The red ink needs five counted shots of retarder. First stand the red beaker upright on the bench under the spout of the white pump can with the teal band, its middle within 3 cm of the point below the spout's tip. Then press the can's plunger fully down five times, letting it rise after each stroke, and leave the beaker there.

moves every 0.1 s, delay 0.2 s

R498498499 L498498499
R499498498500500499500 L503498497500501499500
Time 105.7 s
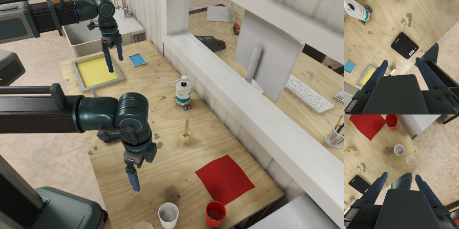C547 R481649331500600500472500404080e455586329 L438649460500600500472500404080e416586448

R500498496499499497500 L511498494500502498500
R500498493498499493500 L523498488499503496500
R500497490497498490500 L534498481498504494500
R501495487497498487500 L545497473497506492500
R503492486496497483500 L555496465496508490500
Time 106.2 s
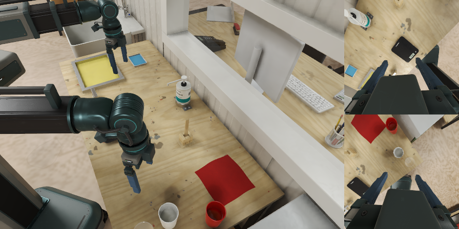C547 R481649329506600498473500404080e453586329 L446649456503600499469500405080e419586446

R503489485495496481500 L561495457496509489500
R502485485495496480500 L562493452495509488500
R501481487495496479500 L561492446494510488500
R500477488495496478500 L560491442493510488500
R499474490496497478500 L557489439493509489500
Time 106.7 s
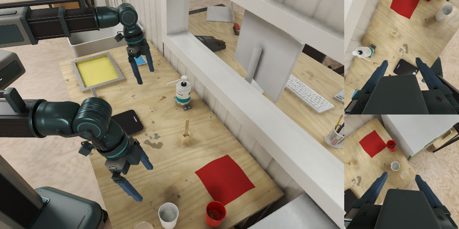C547 R483644322538592492479500402080e437586326 L477647436521597490455500410080e437586436

R498471492496497478500 L553488437493509489500
R495467494496496478500 L550487433493509489500
R492465496496496478500 L546486431492509489500
R490463497497496478500 L542485429492509490500
R488460499497496478500 L539484428492509490500
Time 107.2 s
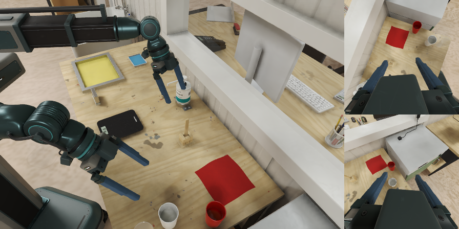C547 R483630318571570490486500401080e416586323 L507642403535590474441500419080e457586418

R485459500498496479500 L534484429491509491500
R483459501498497479500 L530484430491509492500
R482462502498497481500 L524484436492508493500
R482466503499497484500 L519486444494506493500
R484470502499498486500 L513487453495505494500
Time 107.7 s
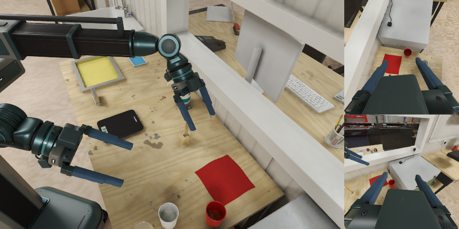C547 R476610317592539493493500400080e395586322 L526636367543579456429500430080e473586397

R486475502499498489500 L509489461495504496500
R489481502500498491500 L506491471496503497500
R491486502500499494500 L504493481497502498500
R494491501 L502495489498502499500
R497495501500500498500
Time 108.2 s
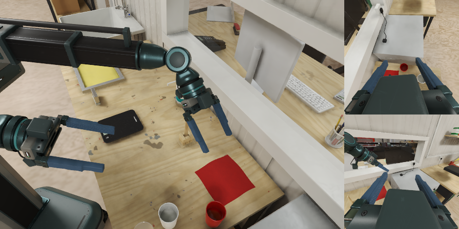C547 R469598318598520497497500400080e383586321 L533631346545572447424500435080e479586382

hold
L498498500
hold
hold
hold
L498498501
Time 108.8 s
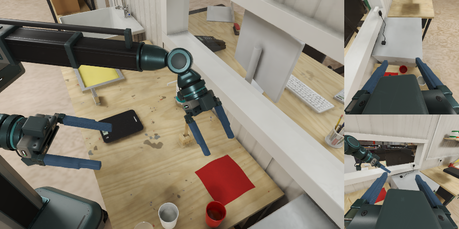C547 R468597319598517497497500400080e381586321 L534630344545571445423500437080e480586381

hold
L498498500
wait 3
R498500501 L499500500
R498504501e500506500 L499503500e499506500
R499508500e500510500 L499508500e499510500
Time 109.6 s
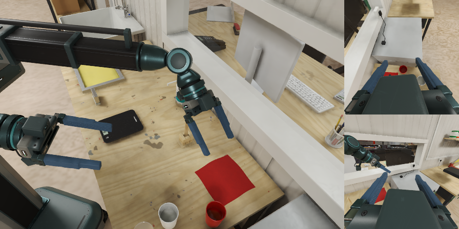C547 R468597319598517497497500400080e381586321 L533630344545571445423500437080e480586381

R499512500e501514499 L499511500e499514500
R499516500e500518500 L498515500e499518500
R498519500e500520500 L498519500e499520500
R498523500e501522500 L499522500e501522499
R499526500e501523500 L499526500e502523498
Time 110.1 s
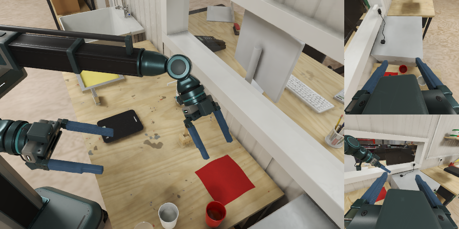C547 R468602319598517497497500400080e381591321 L533636344545571445423500437080e480591381

R499528500e502523500 L499527500e502523497
R499526500e501522500 L499526500e501522498
R498523500e500523500 L498524500e500523500
R498523500e500522500 L498524500e500522500
R498523500e500522500 L499523501e500522500
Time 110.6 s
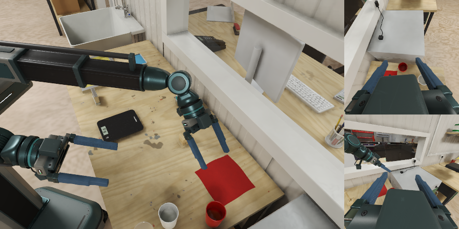C547 R468616319598519497497500400080e382604321 L534649344544572446423500437080e480604380

R499525500e501523500 L499525500e501523499
R499525500e501523500 L499525500e500523499
R499525500e501523500 L499525500e500523499
R499523500e500523500 L499523501498500498500e499523500
R499523500e500523500 L499523500e499523500
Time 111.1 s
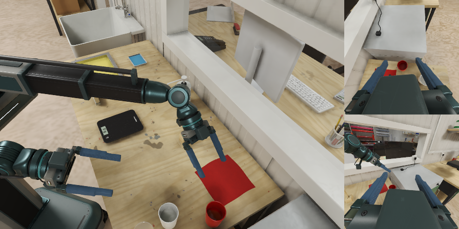C547 R468628319598519497497500400080e382616321 L533662344544572446423500437080e480616380

R499523500e500523500 L499524500e500523499
R498524500e500522500 L499524500e501522499
R498524500e500523500 L498524500e500523499
R499524500e501523500 L498525500e500523499
R499524500e501522500 L499524500e501522499
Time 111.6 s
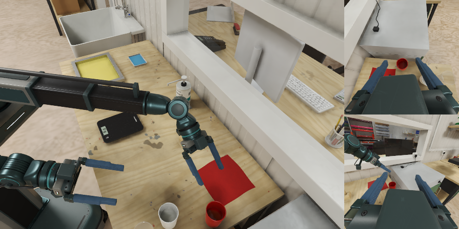C547 R468641319598519497497500400080e382629321 L534674344544572446423500436080e480629380

R499524500e501523500 L499524500e501523499
R499523501e500523500 L499524500e500523500
R499524501e501522500 L499524500e501522499
R499525500e500523500 L499525500e501523499
R499523500e500523499 L499524500e500523500
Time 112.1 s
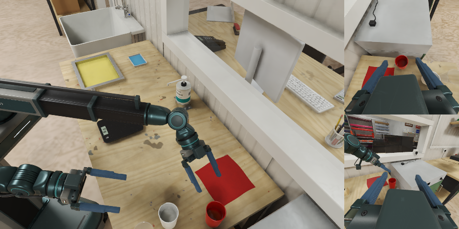C547 R468653319598519497497500400080e382641321 L533686344544572446423500437080e480641380

R498523500e500522499 L499524500e501522499
R498523500e500523500 L499524500e500523500
R499524500e501523499 L499525500e501523499
R499524500e501523499 L499524500e500523500
R499524500e501523500 L499524500e500523500
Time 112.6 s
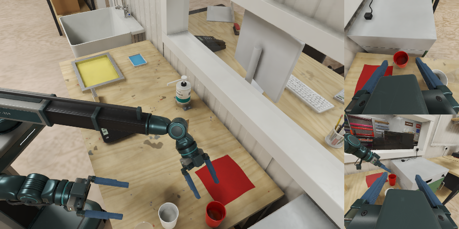C547 R468666319598519497497500400080e381654321 L533699344544572446423500437080e480654380

R499522500e500523500 L499522501e499523501
R499517500e500522500 L499518501e498522502
R499513500e500518500 L499514500e498518501
R499509500e500511500 L499509500e500511500
R499504500e500505500 L499503500e500505499
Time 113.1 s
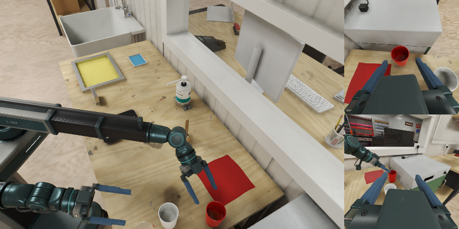C547 R468677319598518497497500400080e381666321 L533711344545571446423500436080e480666381

L499500500
hold
hold
hold
R499502500e500503500 L499501500e500503500
R499508500e500509500 L499507500e500509500
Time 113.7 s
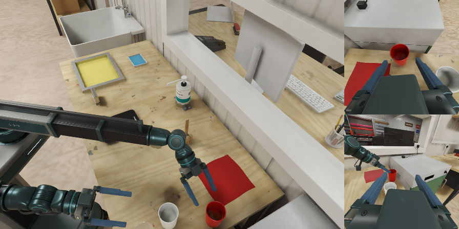C547 R468680319598517497497500400080e381669321 L533714344545571445423500437080e480669381

R499516500e500517500 L499516500e500517499
R499523500e500522500 L499523500e501522499
R499528500e501524500 L499528500e502524497
R499528500e501523500 L499527500e502523497
R499525500e500523500 L499525500e501523499
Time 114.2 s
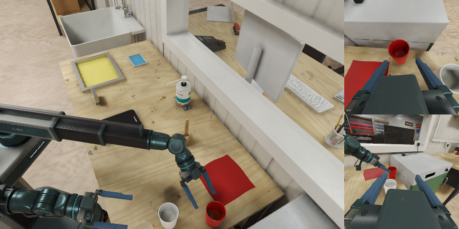C547 R468688319598518497497500400080e382675321 L533722344545571446423500436080e480675381

R499524500e500523500 L499525500e501523499
R499523500e500523500 L499524500e501523500
R499520500e500522500 L499521500e499522501
R498514500e499520500 L499514500e498520502
R498506500 L499506500
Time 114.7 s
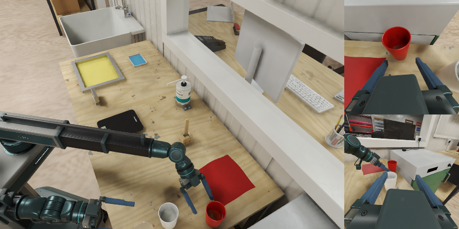C547 R468701319598519497497500400080e382688321 L533735344544572446423500437080e480688380

hold
hold
hold
hold
L510499492
L520499483
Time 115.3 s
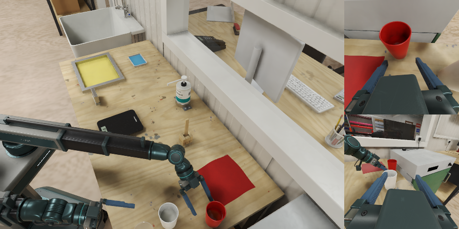C547 R468704319598517497497500400080e381693321 L533738344545571445423500437080e480693381

L525499476
L522498476
L516498481
L509498489
L503498495
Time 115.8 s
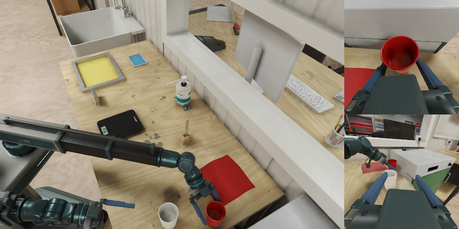C547 R468704319598517497497500400080e381693321 L544738334545571445423500437080e489693373

hold
hold
L499498500500500500484
hold
L500498499
hold
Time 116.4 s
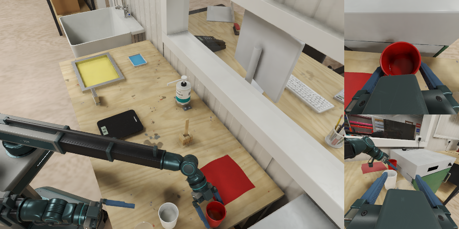C547 R468704319598517497497500400080e381693321 L545738332545571445423500437080e492693370

hold
hold
hold
L499498500500500500490
hold
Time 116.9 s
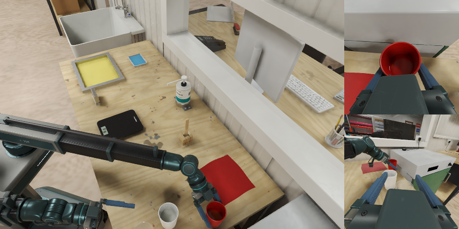C547 R468704319598517497497500400080e381693321 L546738332545571445423500437070e492693370

hold
R499496500 L499496500
R499490500e501492500 L499489500e500492500
R499482501e501484500 L499481500e500484500
R499477501e501479500 L499477501e500479500
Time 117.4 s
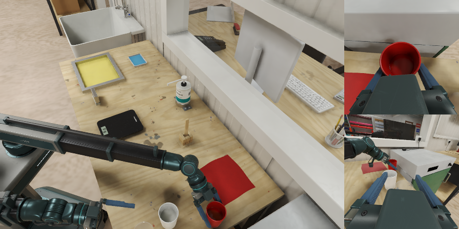C547 R468703319598517497497500400080e381693321 L546737332545571445423500437069e492693370

R499479500e501481500 L499478501e500481500
R499487500e501489499 L499486500e500489500
L499494500
hold
hold
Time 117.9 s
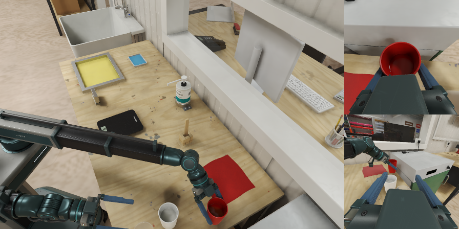C547 R468695319598517497497500400080e381684321 L546729332545571445423500437069e492684370

hold
L497497505500499500500
L494497510500498500500
L490497517500496499500
L487497523500495499500
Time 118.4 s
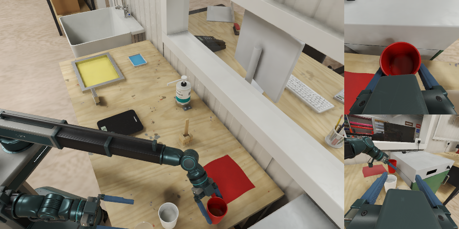C547 R468695319598517497497500400080e381684321 L545729333545571446423500436069e492684371

L483498530500493500500
L479498535500492500500
L473498540500490500500
L469498545500488500500
L465498548500487500500
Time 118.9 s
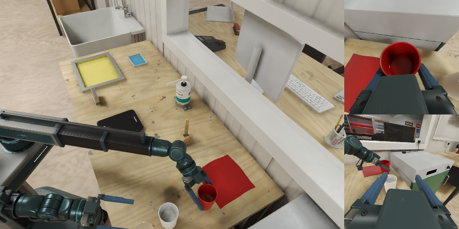C547 R468695319598517497497500400080e381684321 L536729348552570451431500427069e481684379

L463498551500486500500
L462498551500485500500
L461498552501485500500
L462498552501485500500
L463499553500485500500
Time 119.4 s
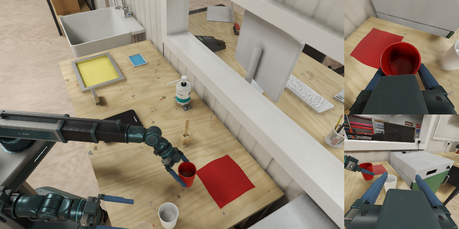C547 R468695319598517497497500400080e381684321 L518729373562570466452500412069e456684394

L465499554500484500500
L467499556500484500500
L470498558500484500500
L474498560500484500500
L478499562500484500500
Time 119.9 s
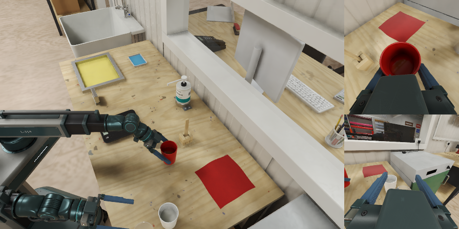C547 R468695319598517497497500400080e382684321 L499729402569570484478500402069e432684408

L483499562501484500500
L488499563501485500500
L492498565500486500500
L497498564500487500500
L501498564501487500500
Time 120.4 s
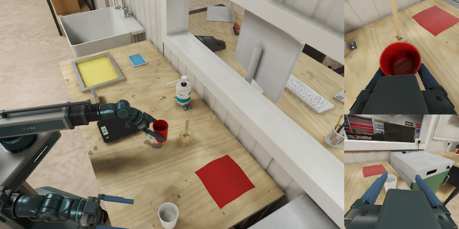C547 R468695319598517497497500400080e381684321 L489729435571571504506500400069e420684424

L505498562501488500500
L507498559500489500500
L508498554500490500500
L509498548500492500500
L509498542501493500500
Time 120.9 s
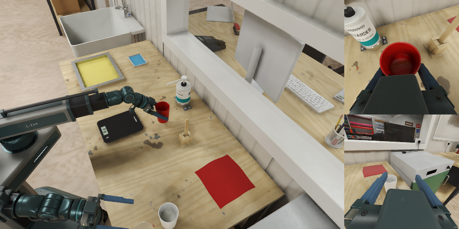C547 R468695319598517497497500400080e381684321 L490729467568571519527499404069e424684443

L509498538501494500500
L508498532500495500500
L507498528500496500500
L506498522500496500500
L505497518500497500500
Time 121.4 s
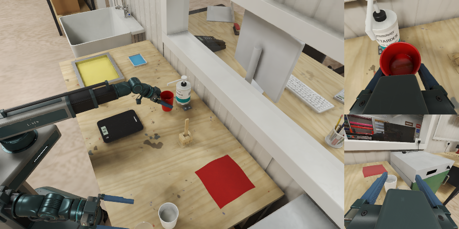C547 R468695319598517497497500400080e381684321 L495729488566571526538500407069e431684458

L503497513500498500500
L502498509
L500498504500499500500
hold
hold
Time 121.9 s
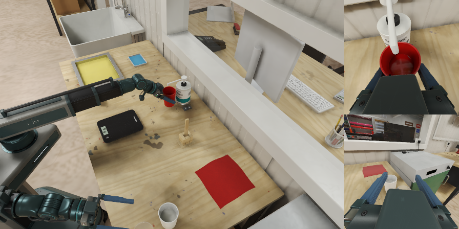C547 R468695319598517497497500400080e381684321 L498729496564571529541500409069e435684465

hold
hold
hold
hold
L499498498
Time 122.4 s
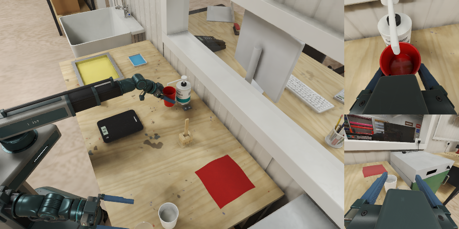C547 R468695319598517497497500400080e381684321 L497729496564571529542500409069e435684465

hold
hold
hold
R499501499 L499500500
R499508499e500509499 L499506500e500509500
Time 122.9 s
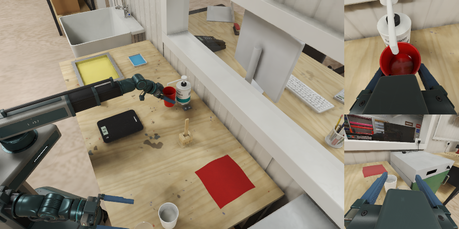C547 R468695319598517497497500400080e381684321 L497729496564571529542500409069e435684464

R499516499e500517499 L499515500e500517500
R499520500e500521500 L499519499e500521500
R499518500e500519500 L499517499e500519500
R499511499e500512500 L499510499e500512500
R498503499
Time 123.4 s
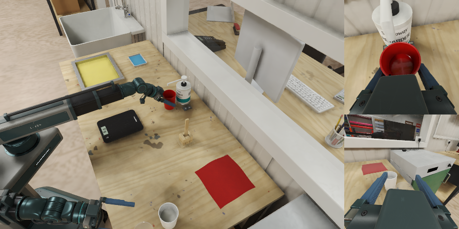C547 R468702319598517497497500400080e382690321 L498736496564571529542500409069e435690464

hold
hold
hold
L499499500500500500510
hold
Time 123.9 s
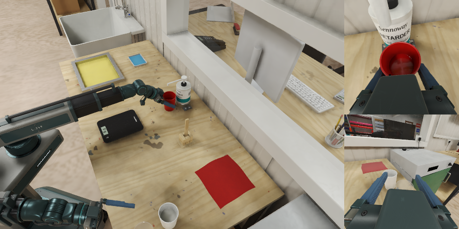C547 R468704319598517497497500400080e381693321 L498738496565570529542500409069e435693464

hold
hold
hold
hold
L497498498
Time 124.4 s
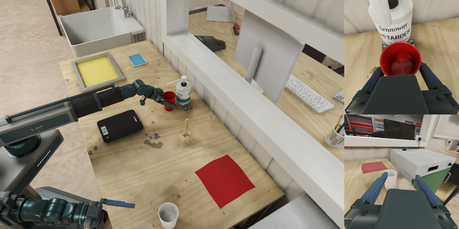C547 R468704319598517497497500400080e381693321 L497738496564571529542500409079e435693464

L492499496500500500500
L484499493
L474499489
L469498487
L470498487
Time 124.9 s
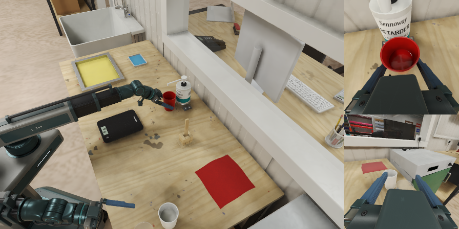C547 R468704319598517497497500400080e381693321 L493738494564571529542500409079e432693463

L479499491
L490499495
hold
hold
hold
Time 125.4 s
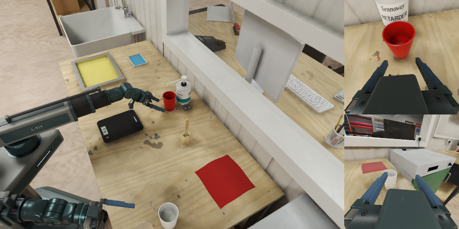C547 R468704319598517497497500400080e381693321 L483738489564571529542500409079e421693458

hold
L499498500
R499495500e500497500 L499495500e500497500
R499490500e500491500 L499490500e500491500
R499483499e500485499 L499483500e500485500
R499478499e500480499 L499478500e500480500
R499473499e500478500 L499472499e498478499
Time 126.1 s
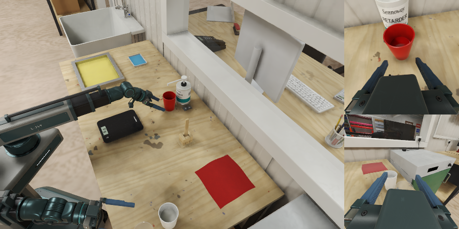C547 R468702319598517497497500400080e381692321 L483736489564571529542500409079e421692458

R499470500e500477500 L499469499e497477498
R499470500e500477500 L499470499e498477499
R499472500e500477500 L499471500e499477500
R499474499e500478500 L499473500e500478500
R499475499e500478499 L499474500e500478500
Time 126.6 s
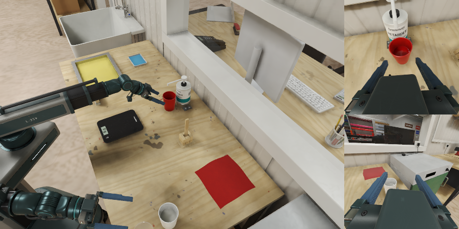C547 R468689319599516497497500400080e381680321 L483723489565569530542500409079e420680457

R499473499e500478500 L499473499e500478500
R499474500e500477500 L499473499e500477500
R499474500e500477500 L499473499e500477500
R499474500e500477500 L499473500e500477500
R499473499e500477500 L499473500e500477500
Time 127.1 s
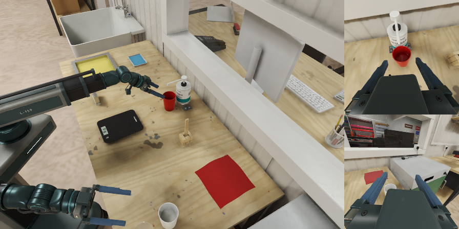C547 R468677319599516497497500400080e381668321 L483710489565570530542500409079e420668457

R499473499e500477500 L499472500e500477500
R499474499e500477500 L499473500e500477500
R499478500e501477500 L499476499e502477501
R499483500e501481500 L499482499e503481501
R499490500e500490500 L499490500e502490501
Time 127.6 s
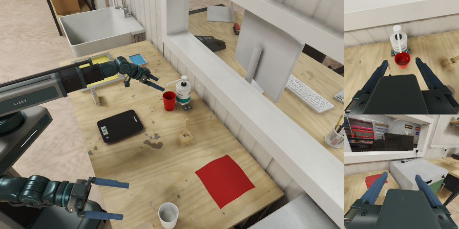C547 R468664319599516497497500400080e381655321 L483698489565570530542500409079e420655457

hold
hold
hold
hold
L507495504501500498460
L517493509502500497460
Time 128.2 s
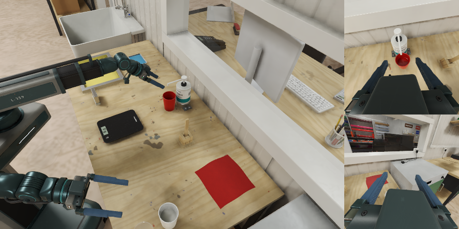C547 R468661319598517497497500400080e381650321 L483695489564571529542500409079e421650458

L529491515502500496460
L537490520502500495500
L542492522
L541494520501500498460
L539497518500500499460
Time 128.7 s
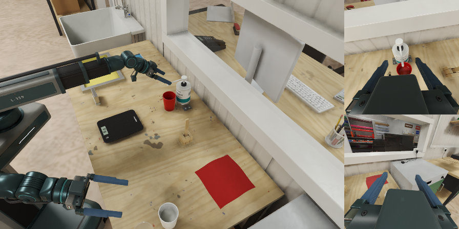C547 R468661319598517497497500400080e381650321 L494692496568566531542500409071e430650463

L533500515500500501460
L524502511499500502460
L514503506499500503500
L506505502498500504500
L501508500497500506500
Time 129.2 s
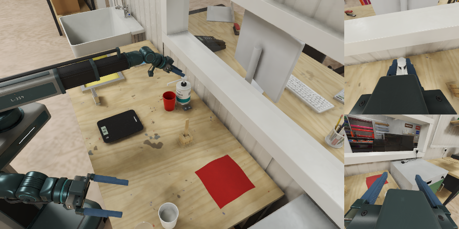C547 R468661319598517497497500400080e381650321 L513692505568567531542500409017e448650472

L499509500497500507500
L499508500498500506500
L499504499499500504500
hold
hold
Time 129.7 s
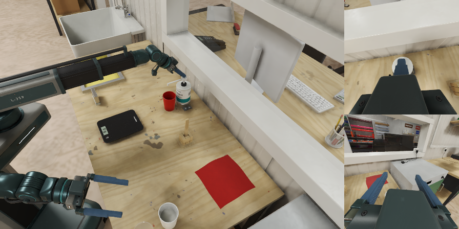C547 R468661319598517497497500400080e381650321 L515697506561574528542500409000e455650475

hold
hold
hold
hold
hold
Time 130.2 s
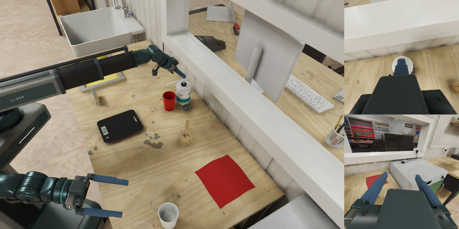C547 R468661319598517497497500400080e381650321 L515697506560575528542501409000e455650475

hold
L499504499498500503500
L499508499497500507500
R499499499 L499507500497500506500
L500504500
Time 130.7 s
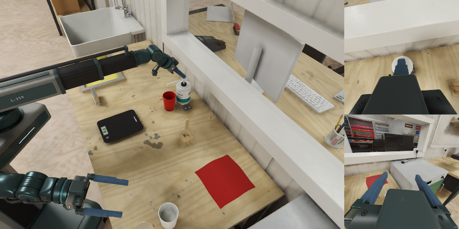C547 R468661319598517497497500400080e381650321 L514698506559576527542500409000e456650475

L500502500499500502500
L500502500499500502500
L500502500499500502500
L500502500499500502500
hold
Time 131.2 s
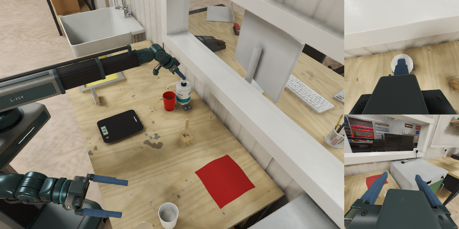C547 R468661319598517497497500400080e381650321 L514700506554580525542500409000e459650477

hold
hold
hold
hold
hold
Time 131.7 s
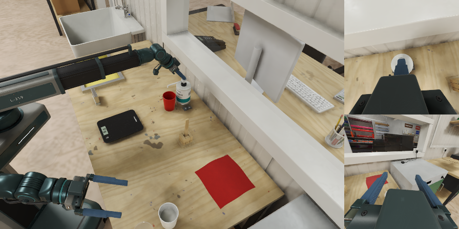C547 R468661319598517497497500400080e381650321 L514700506554581525542500409000e459650477

L499496500501500497500
L499489499503500493500
L499485499504500491500
L499486499503500492500
hold
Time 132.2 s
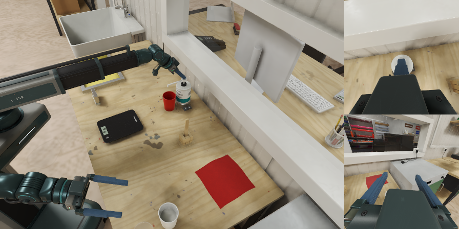C547 R468661319598517497497500400080e381650321 L514699506558577527542500409000e456650476

L499497500500500500500
L499503500499500504500
L499507500498500506500
L499509500497500507500
L499509500497500507500
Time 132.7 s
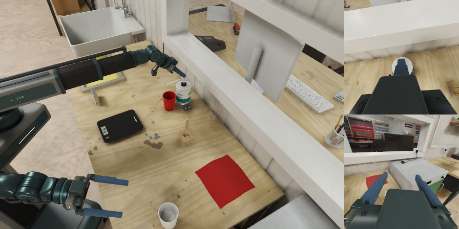C547 R468661319598517497497500400080e381650321 L514697506561574528542500409000e454650475

L499506500498500505500
L499503500499500503500
L499502500499500502500
L499502500499500502500
L499502500499500502500
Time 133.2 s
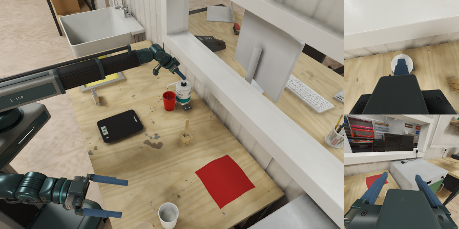C547 R468661319598517497497500400080e381650321 L515700506555580525542500409000e459650477

hold
L499496500501500497500
L499489500503500493500
L499485499504500491500
L498486499503500492500
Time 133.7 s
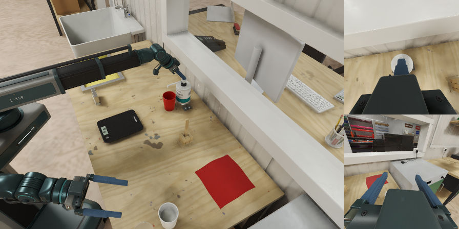C547 R468661319598517497497500400080e381650321 L515700506555579525542500409000e458650477

hold
L499497500500500500500
L500503500499500504500
L499507500498500506500
L499509500497500507500
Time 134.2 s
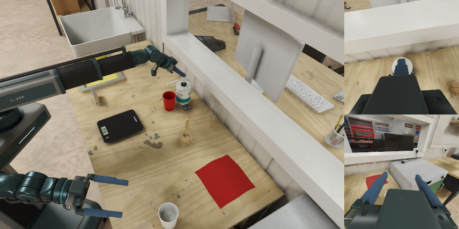C547 R468661319598517497497500400080e381650321 L514696506563572528542500409000e453650475

L499509500497500507500
L499506500498500505500
L499503499499500503500
L499502499499500502500
L499502499499500502500
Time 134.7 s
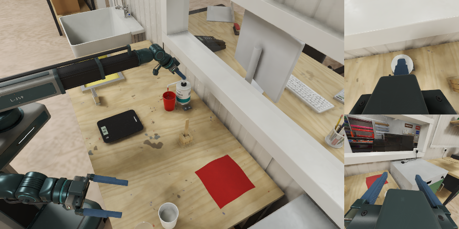C547 R468661319598517497497500400080e381650321 L515700506555580525541500409000e459650477

L499502500499500502500
hold
L499496500501500497500
L498489499503500493500
L498485499504500491500
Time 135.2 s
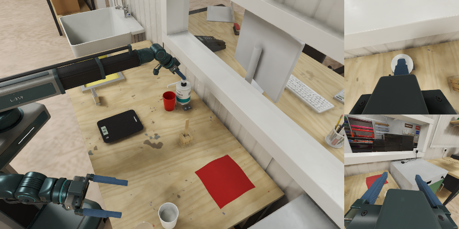C547 R468661319598517497497500400080e381650321 L515700506554581525541500409000e459650477

L498486499503500492500
hold
L499497500500500500500
L500503500499500504500
L499507500498500506500
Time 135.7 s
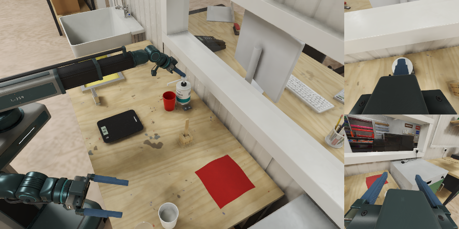C547 R468661319598517497497500400080e381650321 L514696506563572529541500409000e453650474

L499509499497500507500
L499509499496500507500
L499506499497500505500
L499503499499500503500
L499502499499500502500
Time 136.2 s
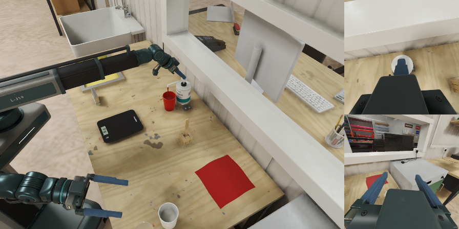C547 R468661319598517497497500400080e382650321 L515700506556579526541500409000e458650477

L499502499499500502500
L499502499499500502500
hold
L499496499501500497500
L498489499503500493500
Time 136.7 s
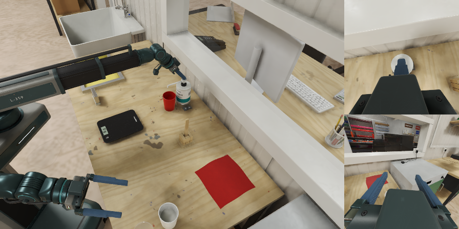C547 R468661319598517497497500400080e381650321 L515700506554580525541500409000e459650477

L498485499504500491500
L498486499503500492500
hold
L499497500500500500500
L500504500499500504500
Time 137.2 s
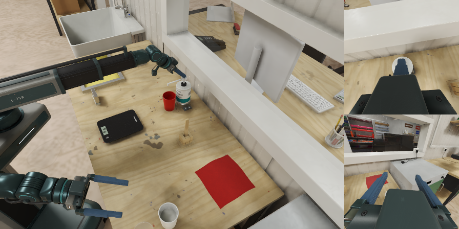C547 R468661319598517497497500400080e381650321 L514696506562573529541500409000e454650475

L499507499497500506500
L499509499497500507500
L499508499497500507500
L499506500498500505500
L499503500498500503500
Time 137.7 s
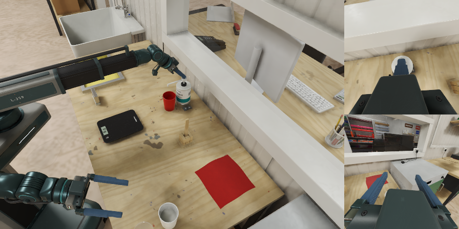C547 R468661319598517497497500400080e382650321 L515699506558577527541500409000e457650476

L499502500499500502500
L499502499499500502500
L499502499499500502500
L499503499499500502500
hold
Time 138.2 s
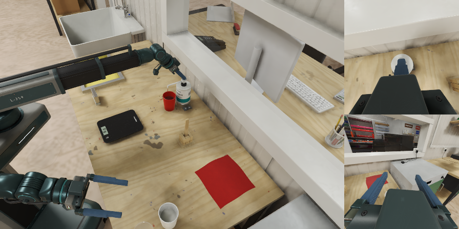C547 R468661319598517497497500400080e381650321 L515700506554580525541500409000e459650477

L499503500499500502500
hold
hold
hold
hold
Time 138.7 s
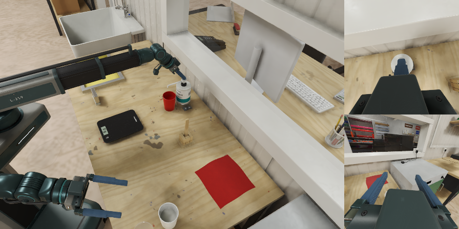C547 R468661319598517497497500400080e381650321 L515700506554581525541500409000e460650477

hold
L499500499500500500500
L499498499501500499500
L498493499502500496500
L498487499503500493540
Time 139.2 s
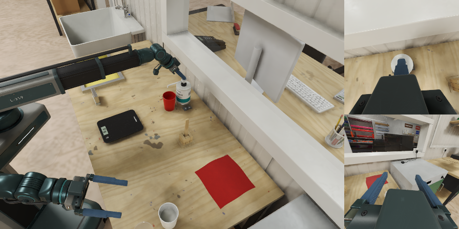C547 R468661319598517497497500400080e381650321 L515700506554580525541500409000e459650477

L495483498504500490540
L490479496505500488540
L479477491505500488540
L469477486505500489540
L462480483504500491540
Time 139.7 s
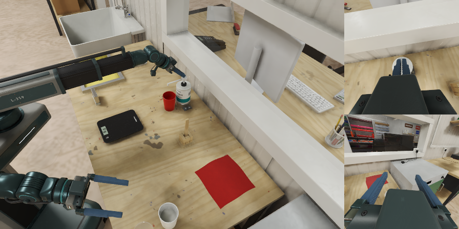C547 R468661319598517497497500400080e381650321 L513694505565570530541500409010e450650473

L459484482503500493540
L458486482502500494500
L458488483502500495500
L463489485502500496500
L469491486502500496500
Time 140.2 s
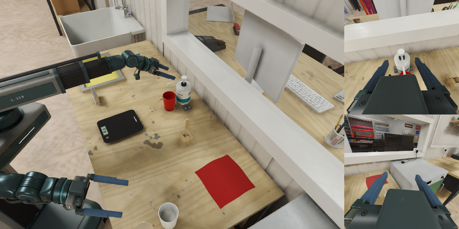C547 R468661319598517497497500400080e381650321 L495686497575557534542500409079e426650462

L478493490
L485495494501500498500
L492497497500500499500
hold
hold
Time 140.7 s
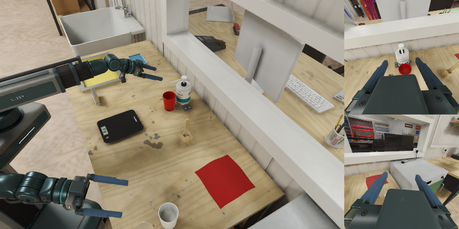C547 R468661319598517497497500400080e381650321 L480682490578551536542500409079e410650454

hold
hold
hold
hold
hold
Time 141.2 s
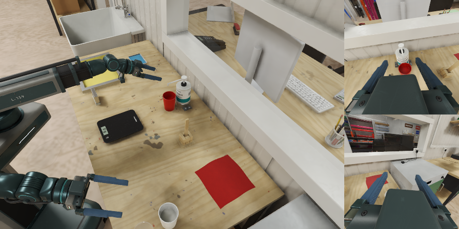C547 R468661319598517497497500400080e381650321 L480682490578551536542500409079e409650454

hold
hold
hold
hold
hold
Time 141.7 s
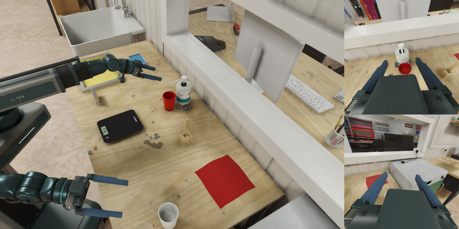C547 R468661319598517497497500400080e381650321 L480682490578551536542500409079e409650454

hold
hold
hold
hold
hold
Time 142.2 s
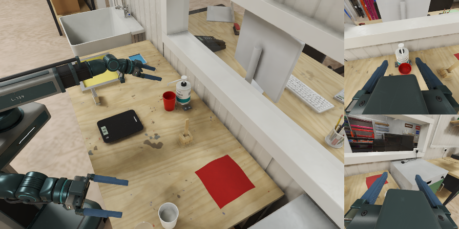C547 R468661319598517497497500400080e381650321 L480682490578551536542500409079e409650454

hold
hold
hold
hold
hold
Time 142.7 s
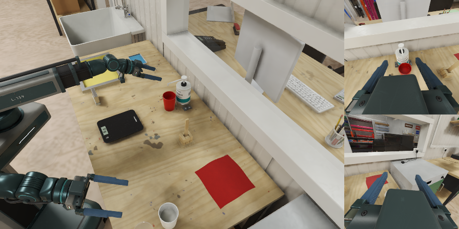C547 R468661319598517497497500400080e381650321 L480682490578551536542500409079e409650454

hold
hold
hold
hold
hold
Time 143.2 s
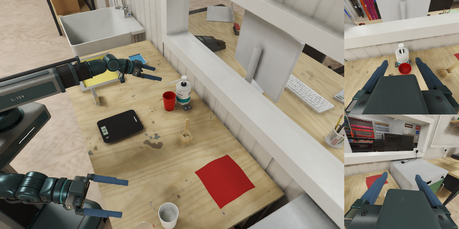C547 R468661319598517497497500400080e381650321 L480682490578551536542500409079e409650454

hold
hold
hold
hold
hold
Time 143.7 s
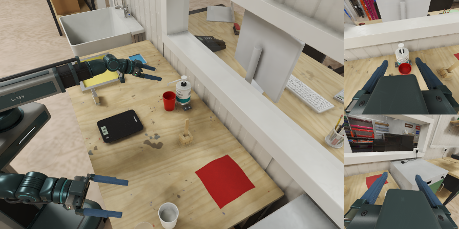C547 R468661319598517497497500400080e381650321 L480682490578551536542500409079e409650454

hold
hold
hold
hold
hold
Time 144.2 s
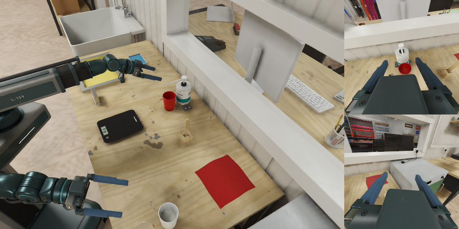C547 R468661319598517497497500400080e381650321 L480682490578551536542500409079e409650454

done
